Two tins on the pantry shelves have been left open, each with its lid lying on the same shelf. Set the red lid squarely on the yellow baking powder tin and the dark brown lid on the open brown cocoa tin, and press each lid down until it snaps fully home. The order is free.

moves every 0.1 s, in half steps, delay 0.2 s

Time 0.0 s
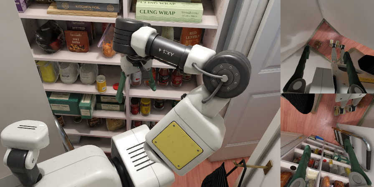C545 R499670418500600500411500455124e554599367 L344670345500600500589500545124e322600274

hold
R506504510501496498500e495496497
R515510527502490497500e492494498
R527518549505480496500e494498510
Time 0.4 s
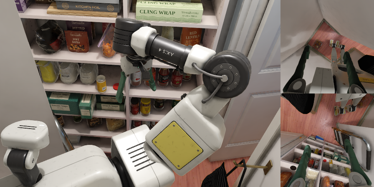C545 R499670418500600500411500455124e554599367 L344670345500600500589500545124e322600274

R538526571507472495500e495504525
R545532584508468493500
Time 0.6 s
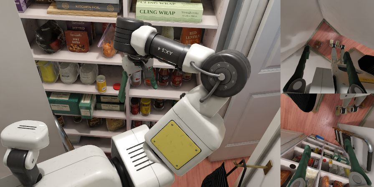C545 R501671420501600501412501452124e552598367 L344670345500600500589500545124e322600274

R547532588510466490500
R547532585511466488500
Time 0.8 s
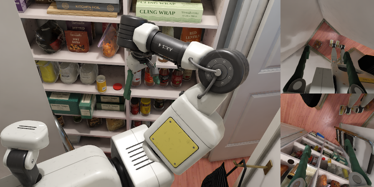C545 R505673428503600503418504443124e552599369 L343670345500600500589500545124e322600274

R544530582511466488500
R542528578514466487500
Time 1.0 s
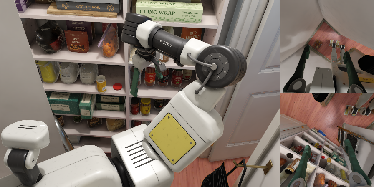C545 R511678440506600508428510431124e551599373 L344670345500600500589500545124e322600274

R540526577515468485500
R539526574514468483500
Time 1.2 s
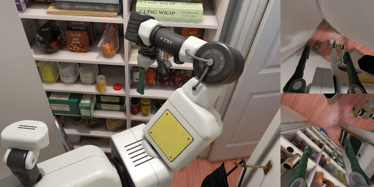C545 R516681449509599512438515423124e551600377 L344670345500600500589500545124e322600274

R537526573514468483500
R535524569514470483500e511516526
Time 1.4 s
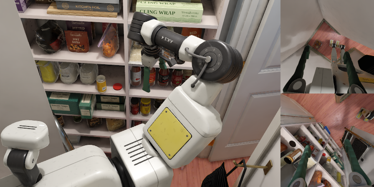C545 R520684457513597518449522417124e551601380 L344670345500600500589500545124e322600274

R532522566515470481500
R531520563515470481500e516522525
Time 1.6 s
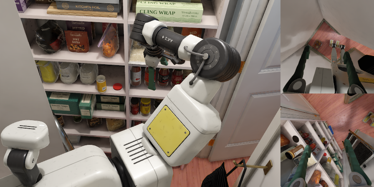C545 R524687465516596524461529412124e550602383 L344670345500600500589500545124e322600274

R531520560515472481500e523530529
R528518557516472479500e519526524
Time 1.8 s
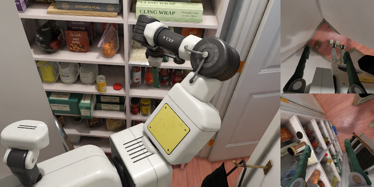C545 R528689472520593531474536410124e551604386 L344670345500600500589500545124e322600274

R525518555514472478500
R522516551513472477500
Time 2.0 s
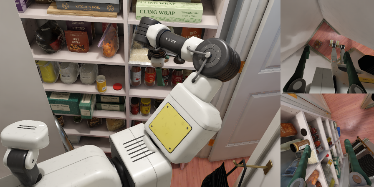C545 R531691478523590538486542410124e554607389 L344670345500600500589500545124e322600274

R521514548514474476500e519526520
R520514546514474476500e525532521
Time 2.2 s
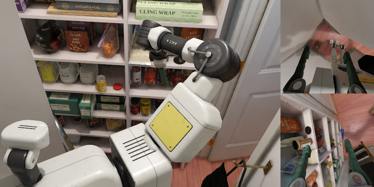C545 R534693484526586545499547411124e555609391 L344670345500600500589500545124e322600274

R520514543513474477500e517524514
R517512539511474476500e510514510
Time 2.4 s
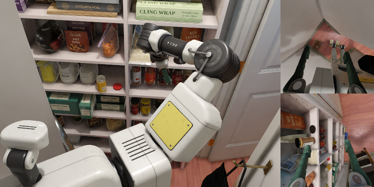C545 R536695489528581551512550414124e556611393 L343670345500600500589500545124e322600274

R515510536512476475500
R513508535512476475500
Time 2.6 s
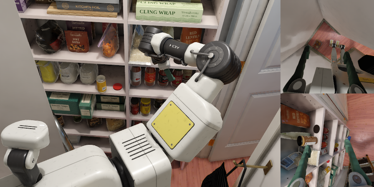C545 R538696494530576558525552418124e558614395 L344670345500600500589500545124e322600274

R510508531510476474500
R511508529510476474500
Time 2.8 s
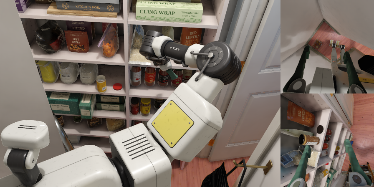C545 R540697498531570564538552424124e559615397 L344670345500600500589500545124e322599274

R511508526510476474500
R508508523508476473500
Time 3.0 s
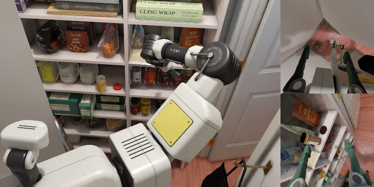C545 R541698501532565569550550429124e559617398 L343670345500600500589500545124e322600274

R505506521507478472500
R505504521507478472500
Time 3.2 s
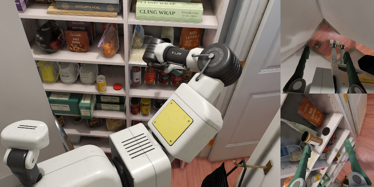C545 R542699504532559574561547436124e560618398 L344670345500600500589500545124e322600274

R503502520507476472500
R503502515505478471500
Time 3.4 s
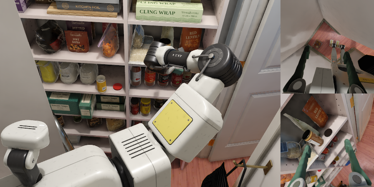C545 R543700506532554578571541443124e561619399 L344670345500600500589500545124e322600274

R502502513505478471500
R499502511504478472500
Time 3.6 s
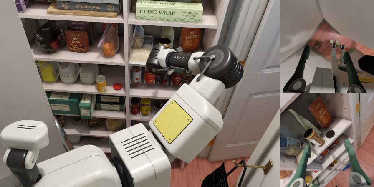C545 R543700508531550581578536448124e562621399 L343670345500600500589500545124e322600274

R497502510502478471500
R496500507502478471500
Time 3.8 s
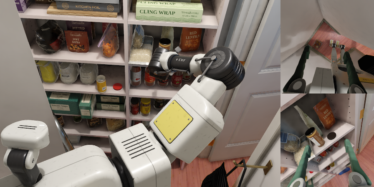C545 R543700510529544585587525458124e564622399 L344670345500600500589500545124e322600274

R497500505501480473500e509504491
R498500503501484478500
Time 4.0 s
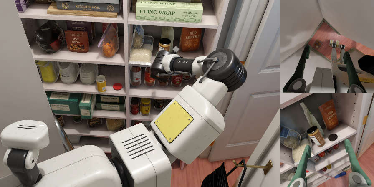C545 R543701511526541587593515465124e565623399 L344670345500600500589500545124e322600274

R498500503500488484500
R497500501500494491500
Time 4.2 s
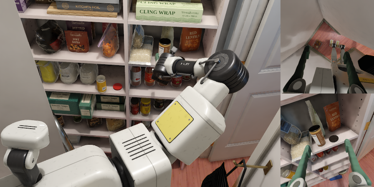C545 R542700511524538589595508470124e566624398 L344670345500600500589500545124e322600274

R499500502
hold
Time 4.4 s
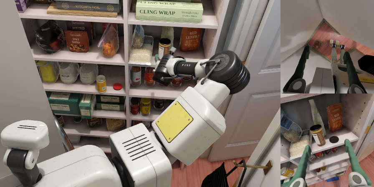C545 R542700512523537590597501475124e567624397 L344670345500600500589500545124e322600274

R500500500500500500500
hold
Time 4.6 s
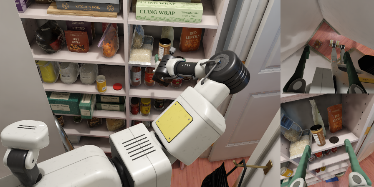C545 R542701512523536590597500476124e567624397 L344670345500600500589500545124e322600274

hold
R502500501500500500460
R508508507505502498460
R516518516511504497460
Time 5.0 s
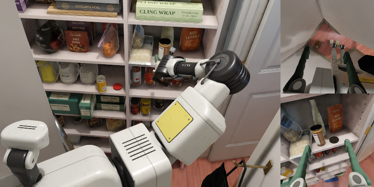C545 R542700512523536590597500476124e567624397 L344670345500600500589500545124e322600274

R527530526517506494467
R534536533523510492500e502546542
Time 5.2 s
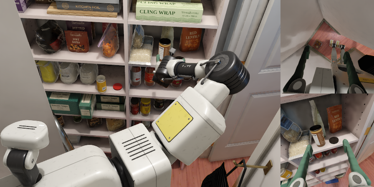C545 R543701513524533591597500475106e567625398 L343670345500600500589500545124e322599274

R537538532524510493500
R535534531524510493500
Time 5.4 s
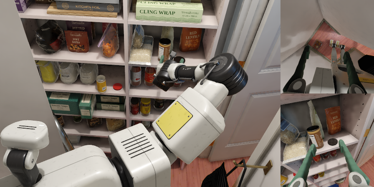C545 R546705516527526592596499472080e568629401 L344670345500600500589500545124e322600274

R529524523519508495500
R517516514514504496500
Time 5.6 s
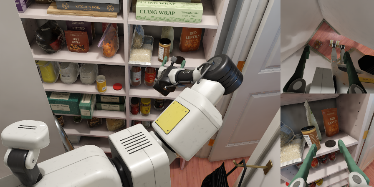C545 R551709520532517593595499468080e567634407 L344670345500600500589500545124e322600274

R508508507
hold
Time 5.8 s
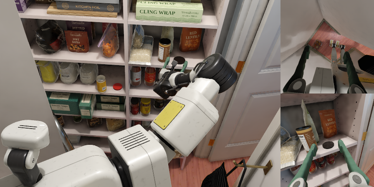C545 R554712522535511593594500465080e565638412 L344670345500600500589500545124e322600274

R500500500500500500500
hold
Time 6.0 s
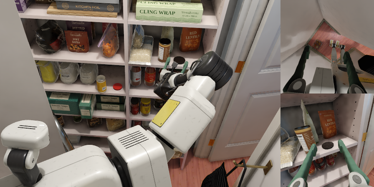C545 R554712522535509593594500465080e562638414 L344670345500600500589500545124e322600274

R500500500
hold
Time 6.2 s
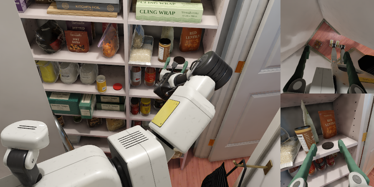C545 R554712522535509593594500465080e562637415 L344670345500600500589500545124e322600274

R501500503500500500503
R506506517500500500503
R513510535
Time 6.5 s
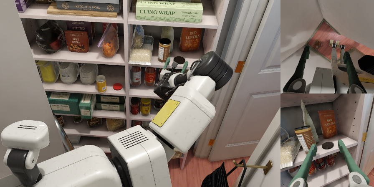C545 R554712522535509593594500465080e562638414 L344670345500600500589500545124e322600274

R519516552
R523518561
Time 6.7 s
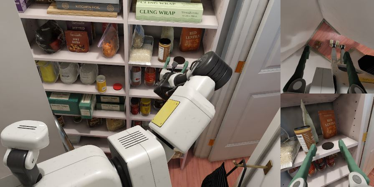C545 R554712523535509593594500465083e562638415 L344670345500600500589500545124e322600274

R522520563
R523518558
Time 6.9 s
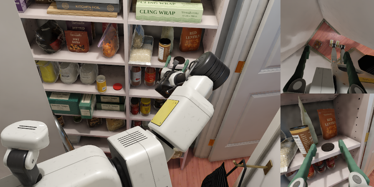C545 R556714528535508593594500465083e560641418 L344670345500600500589500545124e322600274

R517520544
R510520528
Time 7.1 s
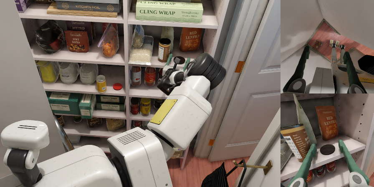C545 R559716536535509593593500465083e559644421 L344670345500600500589500545124e322600274

R504514514
R502506505500500500469
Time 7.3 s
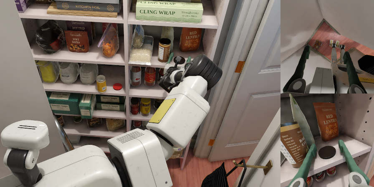C545 R562719542535508593593500464083e557647424 L344670345500600500589500545124e322600274

hold
hold
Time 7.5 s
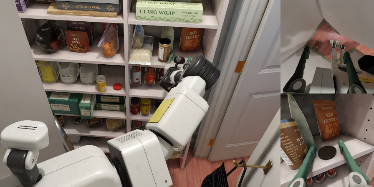C545 R562720543535508593594500465083e557649425 L343670344500600500589500545124e322600274

hold
hold
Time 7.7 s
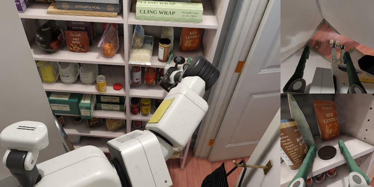C545 R562720543535508593594500465083e556649425 L343670344500600500589500545124e322600274

hold
hold
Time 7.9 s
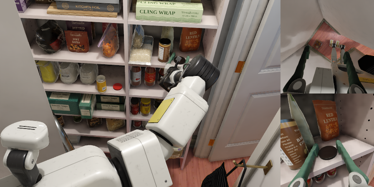C545 R562720543535508593593500465063e556649425 L343670345500600500589500545124e322600274

hold
R500486500500498500500
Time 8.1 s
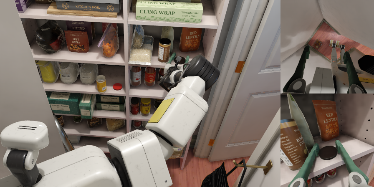C545 R562720543535508593593500464062e556649425 L343670345500600500589500545124e322600274

R499464502503494499500
R499432502508492498500
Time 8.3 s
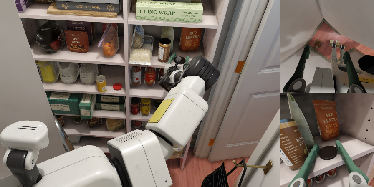C545 R562719543535508593594500465061e556649425 L343670345500600500589500545124e322600274

R498412499511490497500
R497400498511488497500e483436477
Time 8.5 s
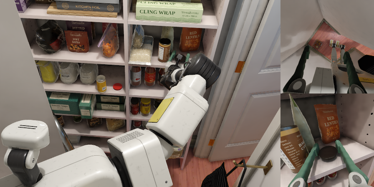C545 R562714544533506594594500467061e556646424 L344670345500600500589500545124e322600274

R496398500511488497500
R485404503511488497500
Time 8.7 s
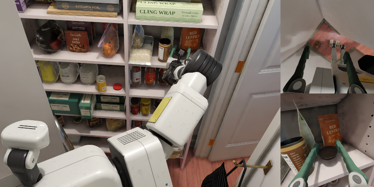C545 R562704544529502596596500471061e556640421 L344670345500600500589500545124e322600274

R473418503511490497500
R451446502508494498500e503486486
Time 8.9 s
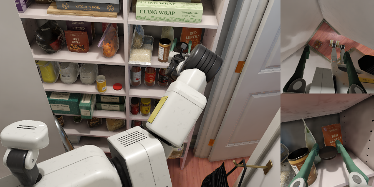C545 R561693543524498597597500476061e554633418 L343670345500600500589500545124e322599274

R432474503e507502495
R425496504503498499500e497510510
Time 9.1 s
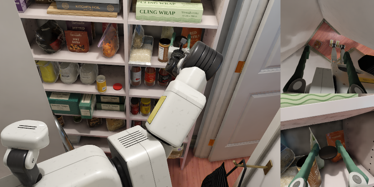C545 R558686544521495598598500479061e552629416 L344670345500600500589500545124e322599274

R426504505e489510517
R443508505e488508514
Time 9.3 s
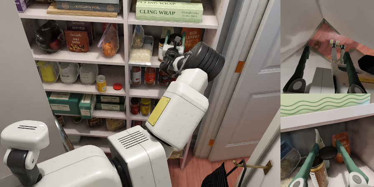C545 R549682544520493598598500480061e553629415 L344670345500600500589500545124e322600274

R459504505e491504509
R478502502e495502504
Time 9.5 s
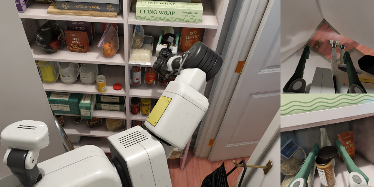C545 R541683544520493598598500480061e552630417 L344670345500600500589500545124e322600274

hold
hold
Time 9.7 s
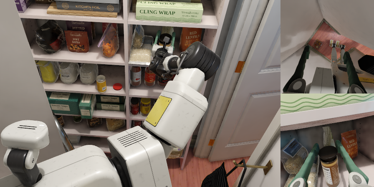C545 R538684545520493598598500480061e551631418 L343670345500600500589500545124e322600274

hold
R500500500
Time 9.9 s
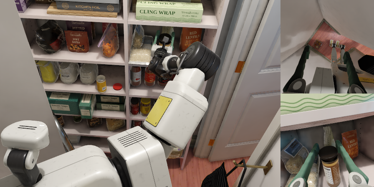C545 R537684545520493598598500480061e551631418 L344670345500600500589500545124e322600274

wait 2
R503510499
R503520499
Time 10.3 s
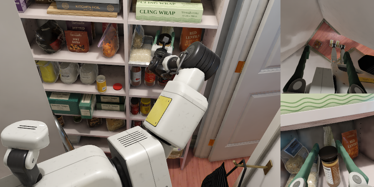C545 R537684545520493598598500480061e551631418 L344670345500600500589500545124e322600274

R502522501
R501516503
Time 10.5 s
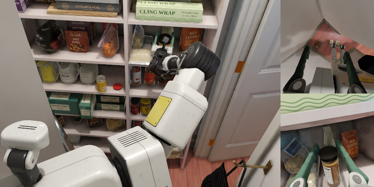C545 R538684545520493598598500480061e551631419 L344670345500600500589500545124e322600274

R502508505
R502502508497500501500
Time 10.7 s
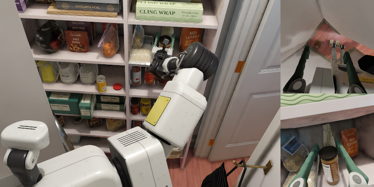C545 R538687545520493598598500480061e550632420 L344670345500600500589500545124e322600274

R501502507490500501500
R500506504484500505500
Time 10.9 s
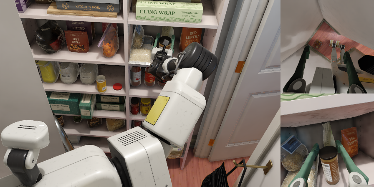C545 R538688545520493598598500480061e550633421 L344670345500600500589500545124e322600274

R501510503479500505500
R502508501480500503500
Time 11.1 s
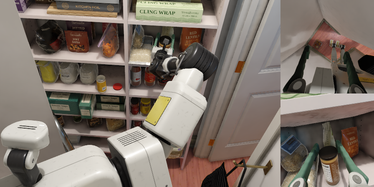C545 R538688546520496598598500480061e551633420 L344670345500600500589500545124e322600274

R500506500487500502500
R500504500
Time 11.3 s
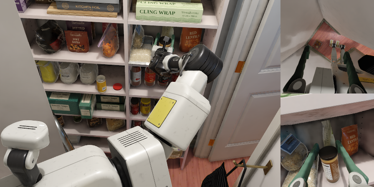C545 R538689547520501598598500480061e554633418 L344670345500600500589500545124e322600274

R500504500
hold
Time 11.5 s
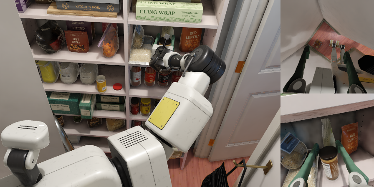C545 R538690547519509598598500481061e556633417 L344670345500600500589500545124e322600274

hold
R500510500
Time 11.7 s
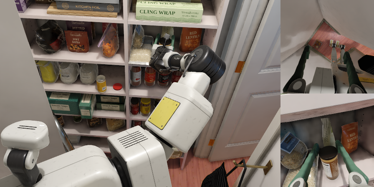C545 R538690547519509598598500480061e556633417 L344670345500600500589500545124e322600274

R500516500
R500524500
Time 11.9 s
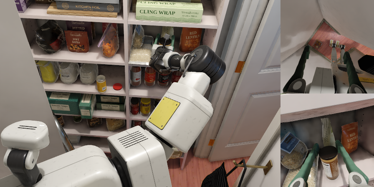C545 R538690547519509598598500480061e556633417 L344670345500600500589500545124e322600274

R500532500
R500540500
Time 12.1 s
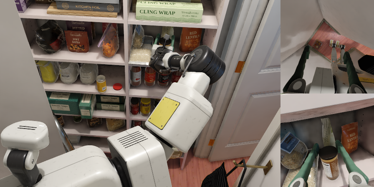C545 R538690547520508598598500480061e555634417 L344670345500600500589500545124e322600274

R501544498
R500546500
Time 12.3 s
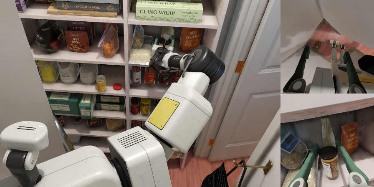C545 R538690547520507598598500480061e555634418 L343670344500600500589500545124e322600274

R502546501
hold
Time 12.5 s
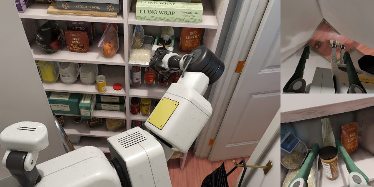C545 R538690546520506598598500480061e555634418 L343670344500600500589500545124e322600274

hold
R502530501
R502514501
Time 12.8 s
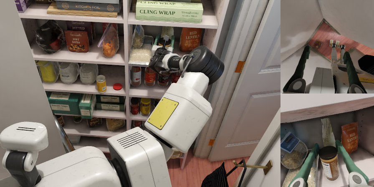C545 R538690546520506598598500480061e555634418 L343670344500600500589500545124e322600274

R502500501
R502488501
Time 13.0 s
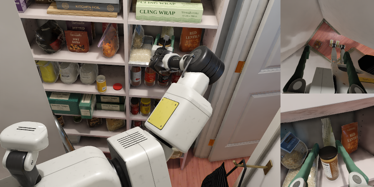C545 R538690546520507598598500480061e555634418 L343670344500600500589500545124e322600274

R503486499
hold
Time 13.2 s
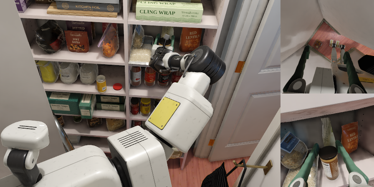C545 R538690547519508598598500480061e556634417 L343670345500600500589500545124e322600274

R498496499
hold
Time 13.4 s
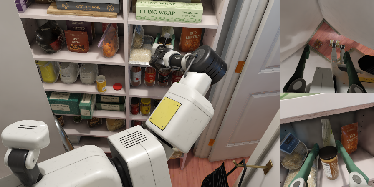C545 R538689547519509598598500481061e556633416 L344670345500600500589500545124e322600274

hold
hold
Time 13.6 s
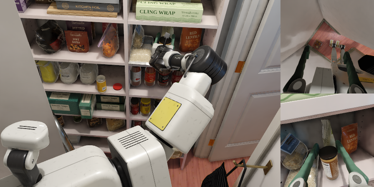C545 R538688546519509598598500481061e556633416 L344670345500600500589500545124e322600274

hold
R499508497
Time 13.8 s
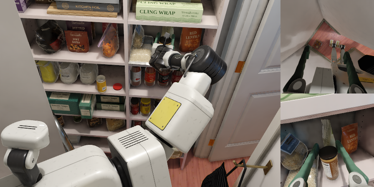C545 R538689547519509598598500480061e556633416 L344670345500600500589500545124e322600274

R500516500500500500525
hold
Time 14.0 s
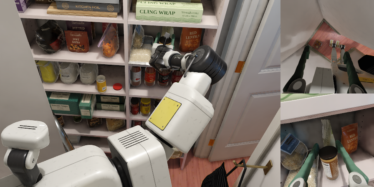C545 R538688547519509598598500480061e556633416 L344670345500600500589500545124e322600274

hold
hold
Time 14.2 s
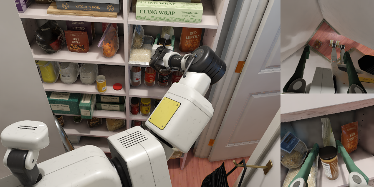C545 R538690546519509598598500480063e556633417 L344670345500600500589500545124e322600274

R499500497
hold
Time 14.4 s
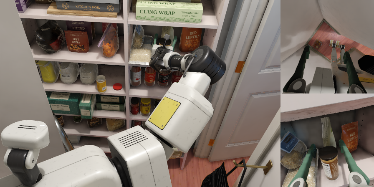C545 R538691547519509598598500480086e556634417 L344670345500600500589500545124e322600274

R499500497
R497498485
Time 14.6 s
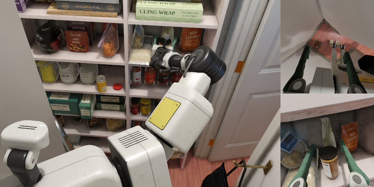C545 R538690546519509598598500480086e556634417 L344670345500600500589500545124e322600274

R493496464e510484483
R486490438e517476469
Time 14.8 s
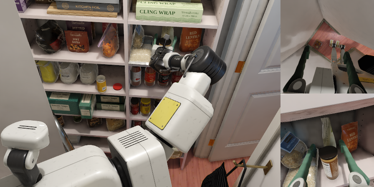C545 R538690546519509598598500480086e556633416 L344670345500600500589500545124e322600274

R480486420500498500500
R476488416500494500500
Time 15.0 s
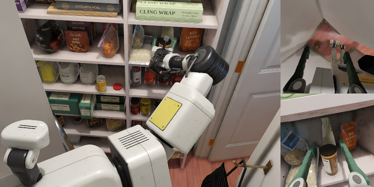C545 R537690543519509598598500481086e558632414 L344670345500600500589500545124e322600274

R475490422500492500500
R478494440500492500500
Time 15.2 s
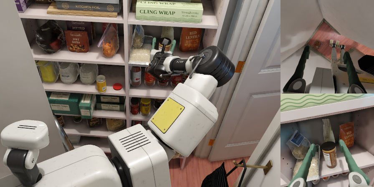C545 R535688531518509598598500482086e560629410 L343670345500600500589500545124e322599274

R485496462500492500500
R491498484
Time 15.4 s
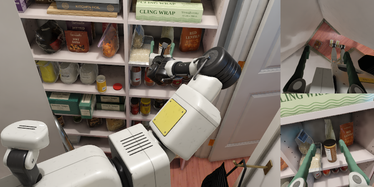C545 R532687523515509599599500485086e563626404 L344670345500600500589500545124e322599274

hold
hold
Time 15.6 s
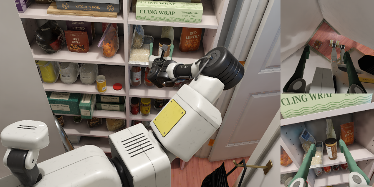C545 R531687520512509599599500488086e563624401 L344670345500600500589500545124e322599274

hold
R487510491498496503500
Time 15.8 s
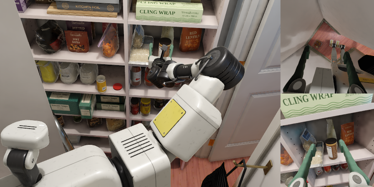C545 R530687520512509599599500488086e563623401 L344670345500600500589500545124e322599274

R470522479496490507500e498498499
R454534468495486509500e500502500
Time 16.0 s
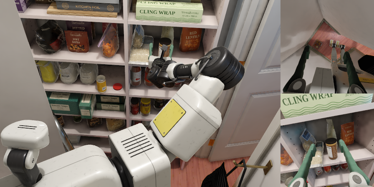C545 R530687520512509599599500488086e563623401 L344670345500600500589500545124e322599274

R439544462494482510500e506514506
R428552460493480512500e510526515
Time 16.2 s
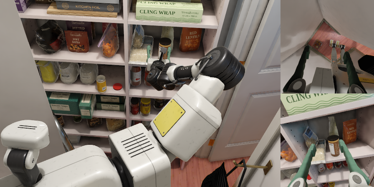C545 R527689518508510599600502491086e564623401 L344670345500600500589500545124e322599274

R424554465492480510500
R420554472494482506500
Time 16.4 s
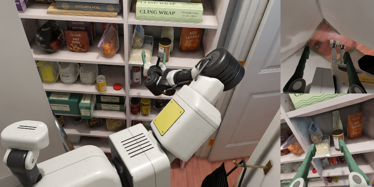C545 R519695512500514599600507499086e564625401 L343670345500600500589500545124e322600274

R419554478496484503500
R416556483496484500500e486550554
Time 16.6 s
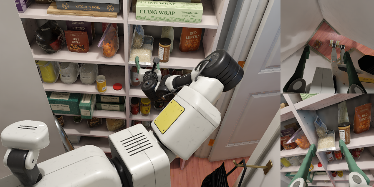C545 R510701508492516598599510506086e565628404 L344670345500600500589500545124e322600274

R415554489497486498500e474546559
R415550496497488494500e468548558
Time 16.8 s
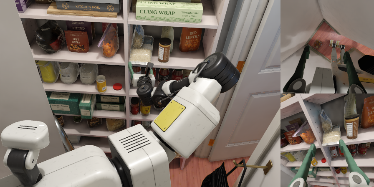C545 R503706506488517598599511510086e565634409 L344670345500600500589500545124e322600274

R419550501498490492500
R424546506499492490500e439528557
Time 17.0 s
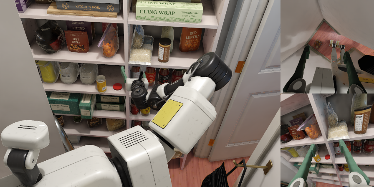C545 R492713505483519597598510515086e562639416 L344670345500600500589500545124e322600274

R426544509500492488500e434520553
R442532509499494490500
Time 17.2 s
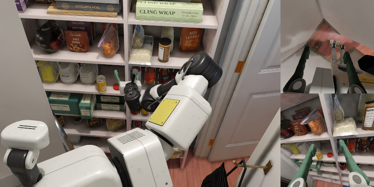C545 R483719505481521596598507518086e557643422 L344670345500600500589500545124e322599274

R462522506499496493500
R483512502
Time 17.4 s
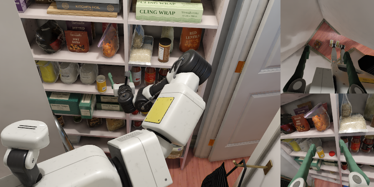C545 R477722506480521596598503520086e549646428 L344670345500600500589500545124e322599274

R496502500
hold
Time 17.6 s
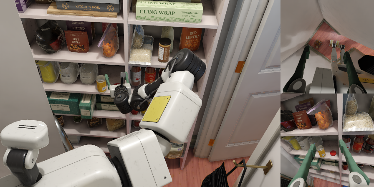C545 R473725507479522595598500521086e545647431 L343670345500600500589500545124e322599274

R500500500
hold
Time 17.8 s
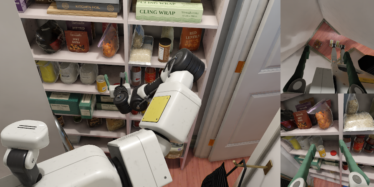C545 R472725507479522595598500521086e544647431 L343670345500600500589500545124e322599274

hold
hold
R502510501e502508501 L500508500e506504497
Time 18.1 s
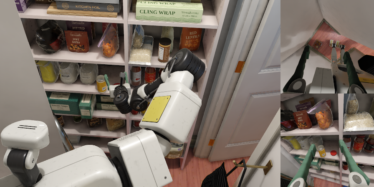C545 R472725507479522595598500522086e544647431 L344670345500600500589500545124e322599274

R502524501498500499500e501520503 L499520502e513512493
R500538500e497532505 L499534502498500499500e513526493
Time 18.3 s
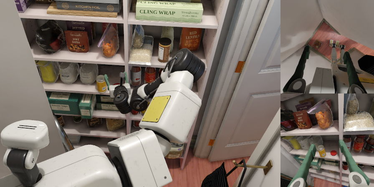C545 R472725507479522595598500522086e544647431 L344670345500600500589500545124e322599274

R500544500e491538509 L500542500e510536494
R500552500e484542512 L500552500e504542493
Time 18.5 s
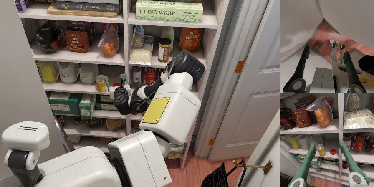C545 R472729507479523595598500522086e544649432 L343673345500600500589500545124e323601273

R498546499e484542512 L500548500e501542494
R500544500e488540509 L500544500e500540496
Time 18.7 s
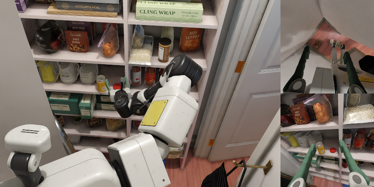C545 R472735507479523595598500522086e543653433 L343679345500600499589500545124e324605273

R500540500e491538509 L500542500e503538495
R500538500e493538508 L500540500e503538495
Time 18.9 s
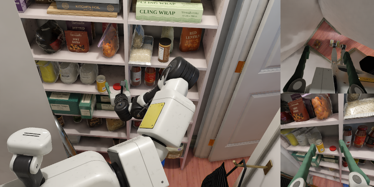C545 R472740507479523595598500522086e542658434 L343684345500600499589500545124e324609272

R500538500e494538506 L500538500e502538497
R499536502e494538506 L500538500e502538497
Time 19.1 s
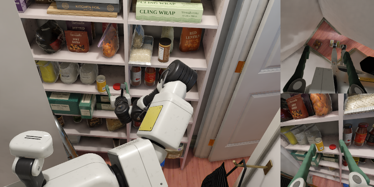C545 R472745507479523595598500522086e541662435 L343689345500600499589500545124e324614272

R499538502e493538508 L500538500e502538497
R500540500e491540509 L500540500e500538496
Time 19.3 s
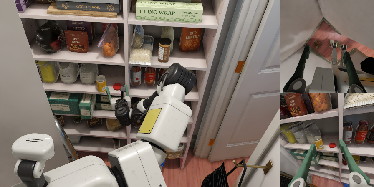C545 R472749507479523595598500522086e540667436 L343693345500600499589500545124e324618272

R500538500e491540509 L501540498e501538494
R499534502e493538508 L501538498e504536493
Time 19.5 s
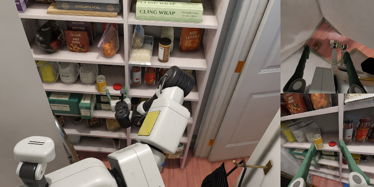C545 R472753507479523595598500522086e540671436 L343697345500600499589500545124e324622271

R500528500e503536504 L501528498502500501500e509532491
R500516500502500501500e513530498 L501516498e514524492
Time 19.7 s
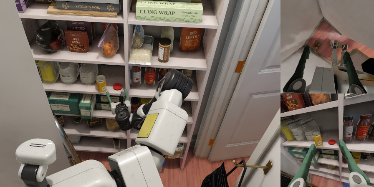C545 R472757507479523595598500522086e539675437 L343702345500600499589500545124e324626271

R500502500 Le513510493
hold
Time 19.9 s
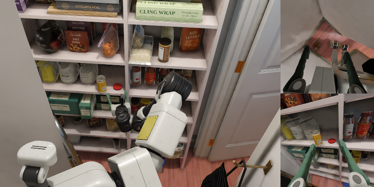C545 R472760507479523595598500522086e539679438 L343704345500600500589500545124e325630270

hold
hold
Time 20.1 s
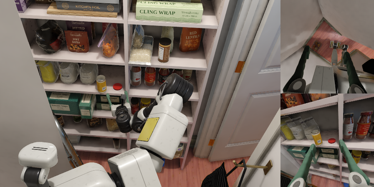C545 R472760507479522595598500522086e540681437 L344704345500600500589500545124e327631269

hold
R499508513502504501488
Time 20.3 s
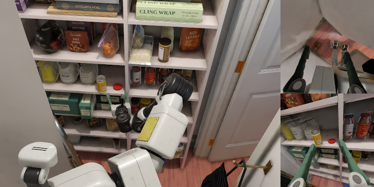C545 R472760507479522595598500522086e540681437 L344705345500600500589500545124e327631269

R497516530504510500500
R493524546507514499500
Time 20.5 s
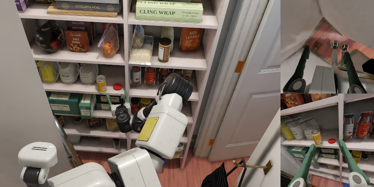C545 R472760508479522595598500521086e540681437 L344705345500600500589500545124e327631269

R490528559507516499500
R492532564509518500500
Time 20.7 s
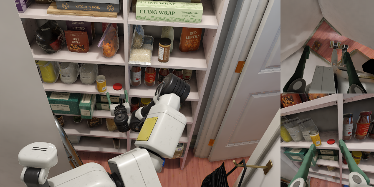C545 R472761510482520596598500518086e538683439 L344705345500600500589500545124e327631269

R495532566509518500500
R491530561508518502500
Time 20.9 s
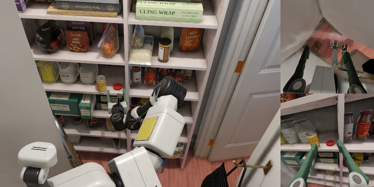C545 R470765519490517598599499510074e536690442 L343705345500600500589500545124e327631269

R493528558508516502500
R494522544506512501500
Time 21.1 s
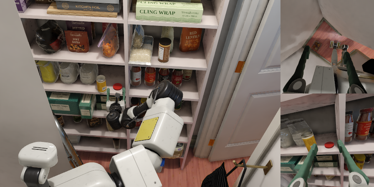C545 R470769526497513599600499503074e533697445 L344705345500600500589500545124e327631269

R497516530504508500500
R499508513
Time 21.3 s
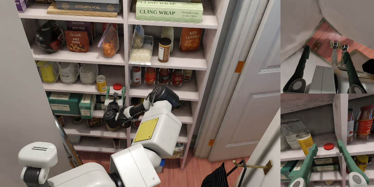C545 R469772532503510599600500497074e530705447 L344705345500600500589500545124e327631269

hold
hold
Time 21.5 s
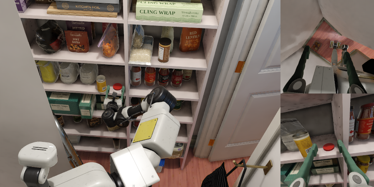C545 R469773534506509599600500494074e528709448 L344705345500600500589500545124e327631269

hold
hold
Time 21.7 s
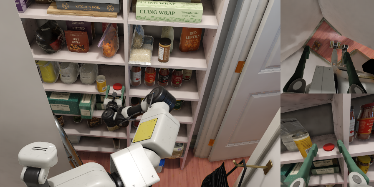C545 R469773534505508599600500495074e527710448 L344705345500600500589500545124e327631269

R500506516
R500510532
R502516547
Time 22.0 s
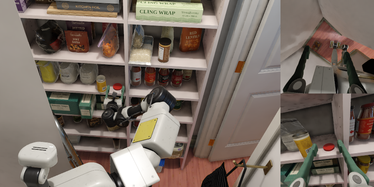C545 R469773534505509599600500495074e528709448 L343705345500600500589500545124e327631269

R502520554
R501520556
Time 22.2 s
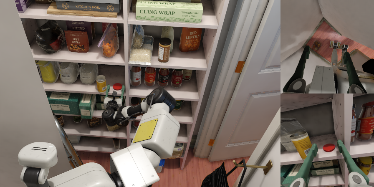C545 R469774538506509599600500494074e528712448 L344705345500600500589500545124e327631269

R500520553
R502520538
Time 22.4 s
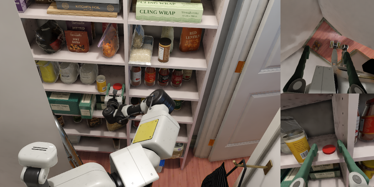C545 R469776544506509599600500494074e527715449 L344705345500600500589500545124e327631269

R502520522
R500512509
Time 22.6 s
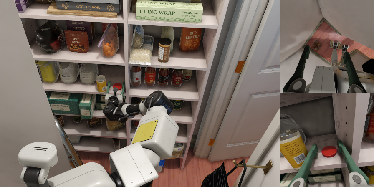C545 R469778550506508599600500494074e525718449 L344705345500600500589500545124e327631269

hold
hold
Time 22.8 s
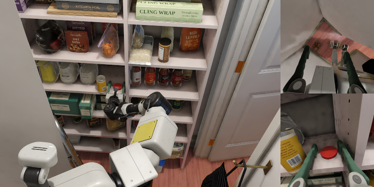C545 R469781552506508599600500494074e524720449 L344705345500600500589500545124e327631269

R499504502498500499490
R499504502500500500490
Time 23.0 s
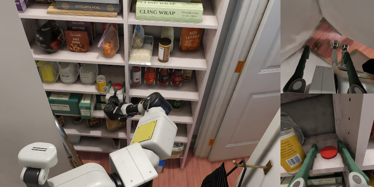C545 R469781552506508599600500494075e523720449 L344705344500600500589500545124e327631269

R499504502500500500490
hold
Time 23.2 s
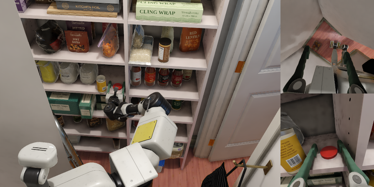C545 R469781552506508599600500494075e524720449 L344705345500600500589500545124e327631269

R501504503500500500475
hold
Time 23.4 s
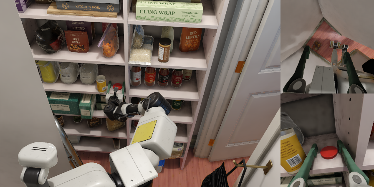C545 R469781552506508600600500494073e523720449 L344705345500600500589500545124e327631269

hold
hold
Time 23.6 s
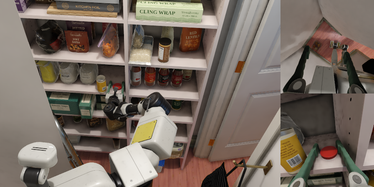C545 R469781553506508599600500494058e523720449 L343705345500600500589500545124e327631269

hold
hold
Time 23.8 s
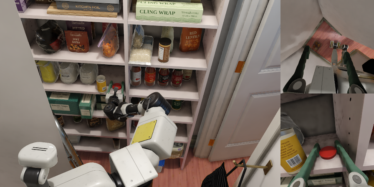C545 R469781553506508600600500494055e523720449 L344705345500600500589500545124e327631269

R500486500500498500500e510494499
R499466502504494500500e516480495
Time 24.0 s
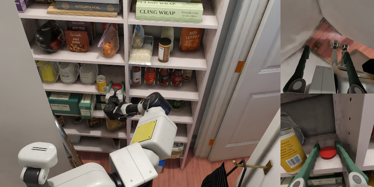C545 R469781553506508600600500494055e523720449 L344705345500600500589500545124e327631269

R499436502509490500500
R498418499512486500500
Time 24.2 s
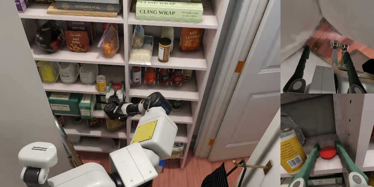C545 R469778553505508600600500495055e524720449 L343705345500600500589500545124e327631269

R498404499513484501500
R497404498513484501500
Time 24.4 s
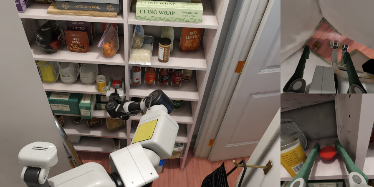C545 R469771553500504600600500500056e526716449 L344705345500600500589500545124e327631269

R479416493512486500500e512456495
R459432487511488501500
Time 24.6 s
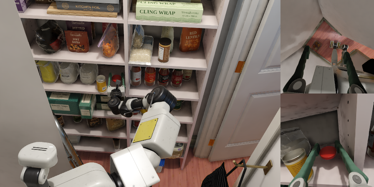C545 R469760553494499600600500506056e528709448 L343705345500600500589500545124e327631269

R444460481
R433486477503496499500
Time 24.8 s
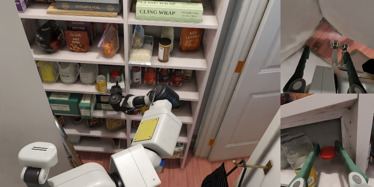C545 R466751552489495599599500511056e530703447 L344705345500600500589500545124e327631269

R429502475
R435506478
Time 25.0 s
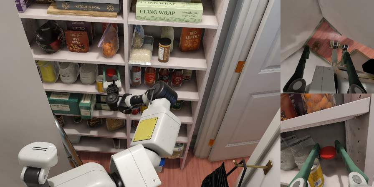C545 R459748549487493599599500513056e528701447 L344705345500600500589500545124e327631269

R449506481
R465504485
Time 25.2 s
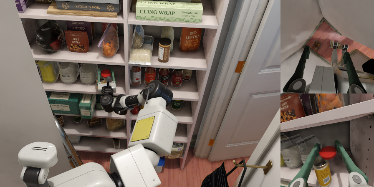C545 R452748546486493599599500514056e523701449 L344705345500600500589500545124e327631269

R482502492
hold
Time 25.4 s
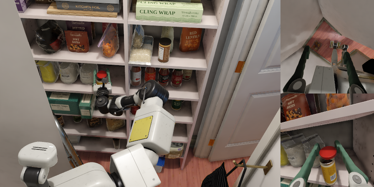C545 R446749544486493599599500514055e519701450 L343705345500600500589500545124e327631269

hold
hold
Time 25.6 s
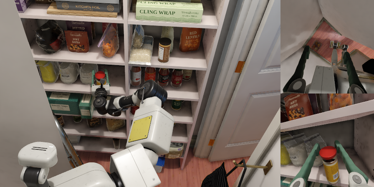C545 R445749544486493599599500514055e517702450 L343705345500600500589500545124e327631269

R499510497
R501520494
R500522496
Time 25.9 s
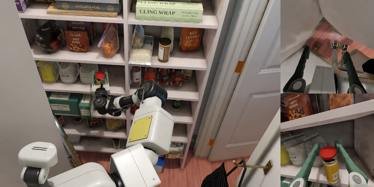C545 R445749544486493599599500514055e517702450 L344705345500600500589500545124e327631269

R499514502
R499508506
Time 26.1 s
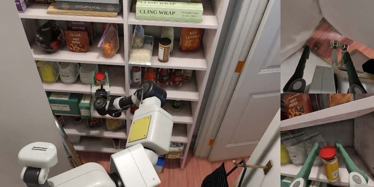C545 R445751543486493599599500514055e516702450 L344705345500600500589500545124e327631269

R500504509
R498506508491500500500
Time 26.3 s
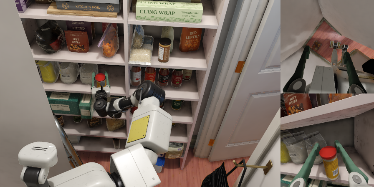C545 R445753543486493599599500514055e515703450 L344705345500600500589500545124e327631269

R500508504483500498500
R501510503479500497500e558528491
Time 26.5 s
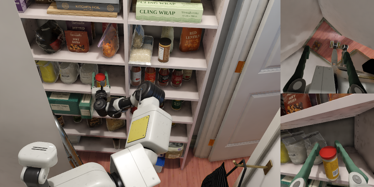C545 R445753544486493599599500514055e515704451 L344705345500600500589500545124e327631269

R501510503480500498500
R500510500
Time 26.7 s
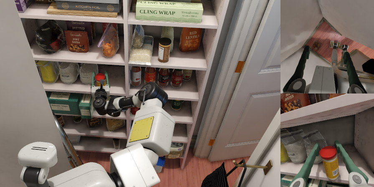C545 R445754545486499599599500514055e520705450 L343705345500600500589500545124e327631269

R500510500497498498500
hold
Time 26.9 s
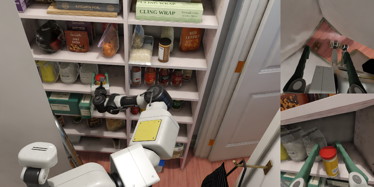C545 R445755545487506599599500513055e525709449 L344705345500600500589500545124e327631269

hold
R500512500
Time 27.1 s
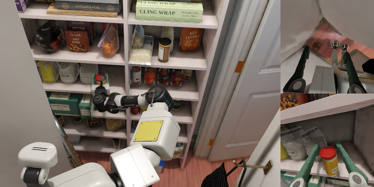C545 R445755545486508599599500514055e526709449 L344705345500600500589500545124e327631269

hold
R500510500498500499500
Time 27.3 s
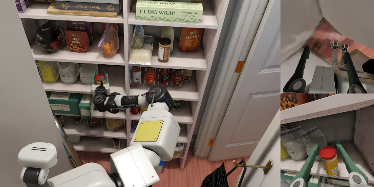C545 R445755545486508599599500514055e526709449 L344705345500600500589500545124e327631269

R501500498502500501500
R499490497506500501500
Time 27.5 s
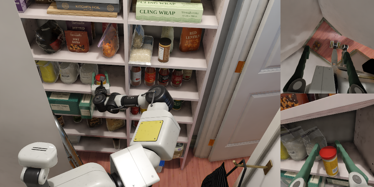C545 R445755545486508599599500514055e526709449 L344705344500600500589500545124e327631269

R501484494517500502500
R505486491526500503500 L500500500
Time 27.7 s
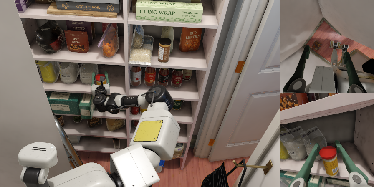C545 R445755545486507599599500514055e526708449 L344705345500600500589500545124e327631269

R506492494521502503500
R502502501
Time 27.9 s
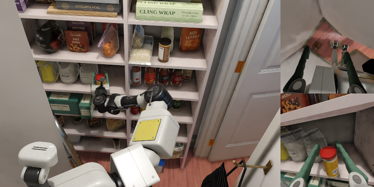C545 R445754545486504599599500514055e523706449 L344705345500600500589500545124e327631269

R502508505
R501506510
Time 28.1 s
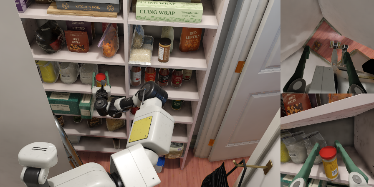C545 R446753543485495599599500515055e517703450 L344705345500600500589500545124e327631269

R498504508494500499500
R497506505485500498500
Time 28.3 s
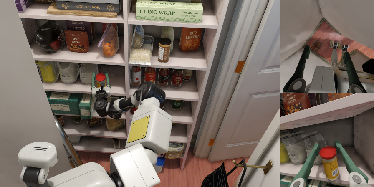C545 R446753544487493599599500513055e515704451 L343705345500600500589500545124e327631269

R501506503480500498500
R501508503479498497500
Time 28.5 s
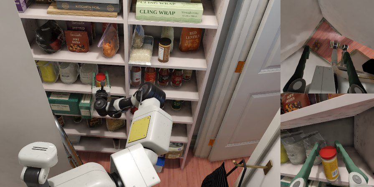C545 R445754545487495599599500513055e516705450 L344705345500600500589500545124e327631269

R500508500485498498500
R501508498
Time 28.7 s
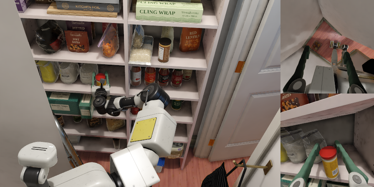C545 R445755545487502599599500513055e522707450 L343705345500600500589500545124e327631269

R500506500
hold
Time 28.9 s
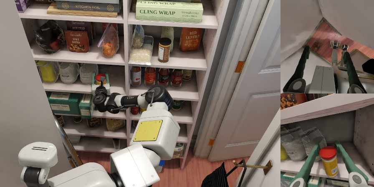C545 R445756545486508599599500514055e526709449 L344705345500600500589500545124e327631269

hold
R500510500
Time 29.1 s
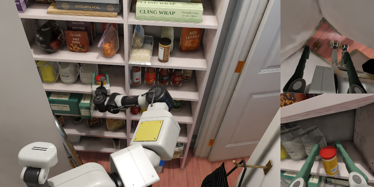C545 R445756545486509599599500514055e526709449 L344705345500600500589500545124e327631269

R500516500
R500524500
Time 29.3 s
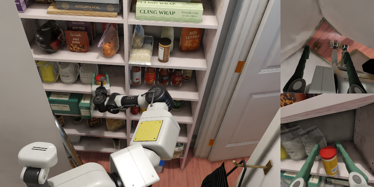C545 R445756545486508599599500514055e526709449 L344705345500600500589500545124e327631269

R500532500
R500540500
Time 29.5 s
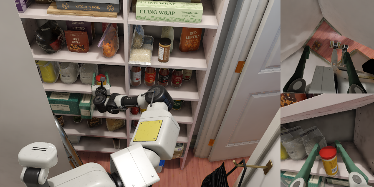C545 R445756545486508599599500514055e525709449 L344705344500600500589500545124e327631269

R502544501
R502546501
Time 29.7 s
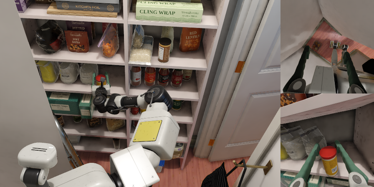C545 R445756545487507599599500513055e525709449 L344705344500600500589500545124e327631269

Re497518501
hold
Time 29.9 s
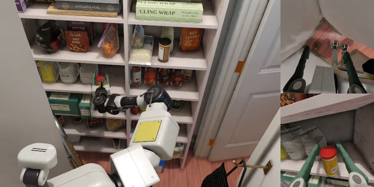C545 R445756545487507599599500513055e524709449 L344705344500600500589500545124e327631269

hold
R500530500
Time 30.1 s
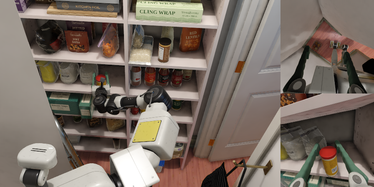C545 R445756545487507599599500513055e524710449 L344705344500600500589500545124e327631269

R500516500
R502500501
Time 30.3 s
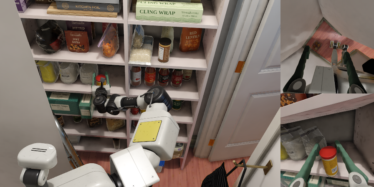C545 R445756545487507599599500513055e524710449 L344705344500600500589500545124e327631269

R500490500
R501486498
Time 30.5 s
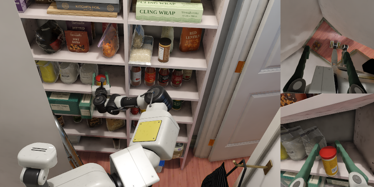C545 R445756545487507599599500513055e525710449 L344705344500600500589500545124e327631269

hold
R500496500500500500500
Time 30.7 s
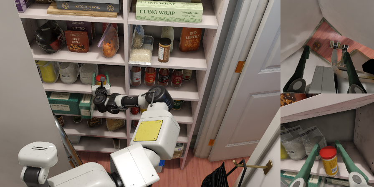C545 R445756546486509599599500514055e526709449 L344705345500600500589500545124e327631269

hold
hold
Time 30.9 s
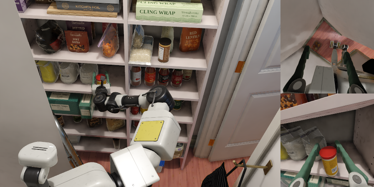C545 R446755545486509599599500514055e527709448 L344705345500600500589500545124e327631269

hold
hold
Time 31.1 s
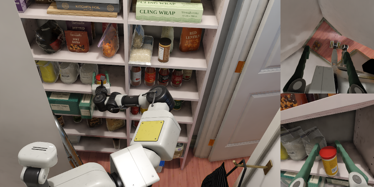C545 R446755545486509599599500514055e527709448 L344705345500600500589500545124e327631269

R498506499
R498514499500500500524
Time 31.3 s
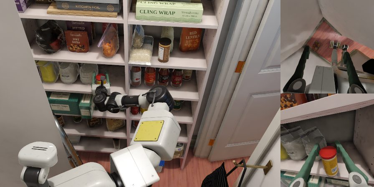C545 R446755545486509599599500514055e527709448 L344705345500600500589500545124e327631269

hold
hold
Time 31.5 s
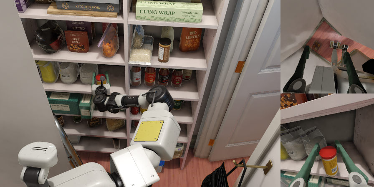C545 R445756545486509599599500514055e526709449 L344705345500600500589500545124e327631269

hold
R502502497
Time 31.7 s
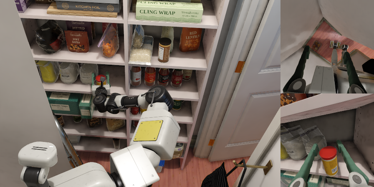C545 R445756545486509599599500514074e526709449 L344705345500600500589500545124e327631269

R504500484
R505496466
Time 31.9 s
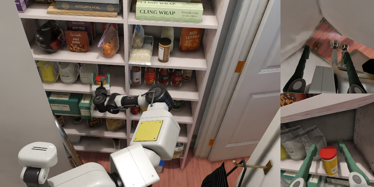C545 R445756545486509599599500514079e526709449 L344705345500600500589500545124e327631269

R506490444
R508488427e522480494
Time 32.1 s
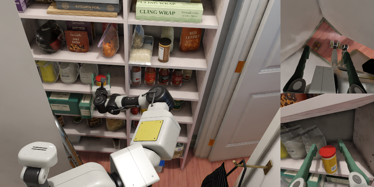C545 R446756543486509599599500514079e527709449 L344705345500600500589500545124e327631269

R510488423
R508490427
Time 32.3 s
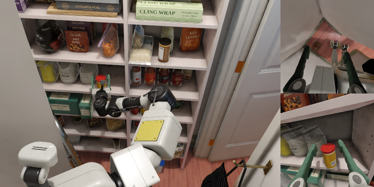C545 R447755536486509599599500514079e528707448 L344705345500600500589500545124e327631269

R505490446
R501496464
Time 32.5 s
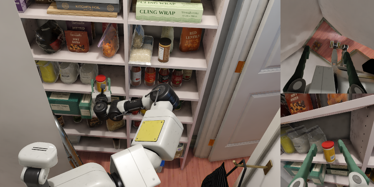C545 R448754527486509599599500514079e531704447 L344705345500600500589500545124e327631269

R501498482
hold
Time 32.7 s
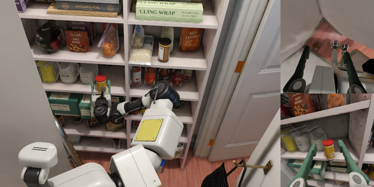C545 R448753522486509599599500514079e530700446 L344705345500600500589500545124e327631269

hold
hold
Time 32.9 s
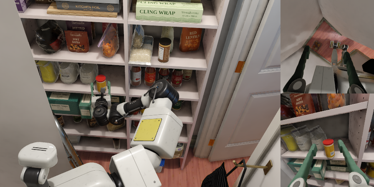C545 R448753520486509599599500514079e529698446 L343705345500600500589500545124e327631269

hold
hold
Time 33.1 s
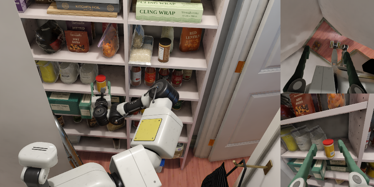C545 R448753521486509599599500514079e529698446 L344705345500600500589500545124e327631269

hold
hold
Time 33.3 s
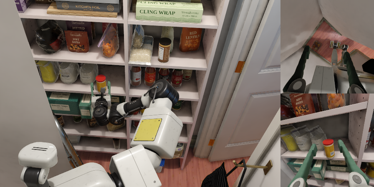C545 R448753521486509599599500514079e529698446 L344705345500600500589500545124e327631269

hold
hold
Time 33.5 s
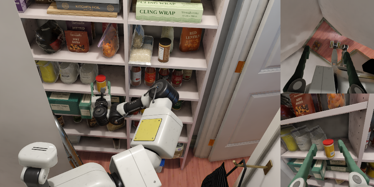C545 R448753521486509599599500514079e529698446 L344705345500600500589500545124e327631269

hold
hold
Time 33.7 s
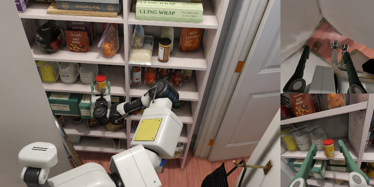C545 R448753521486509599599500514079e529698446 L344705345500600500589500545124e327631269

done
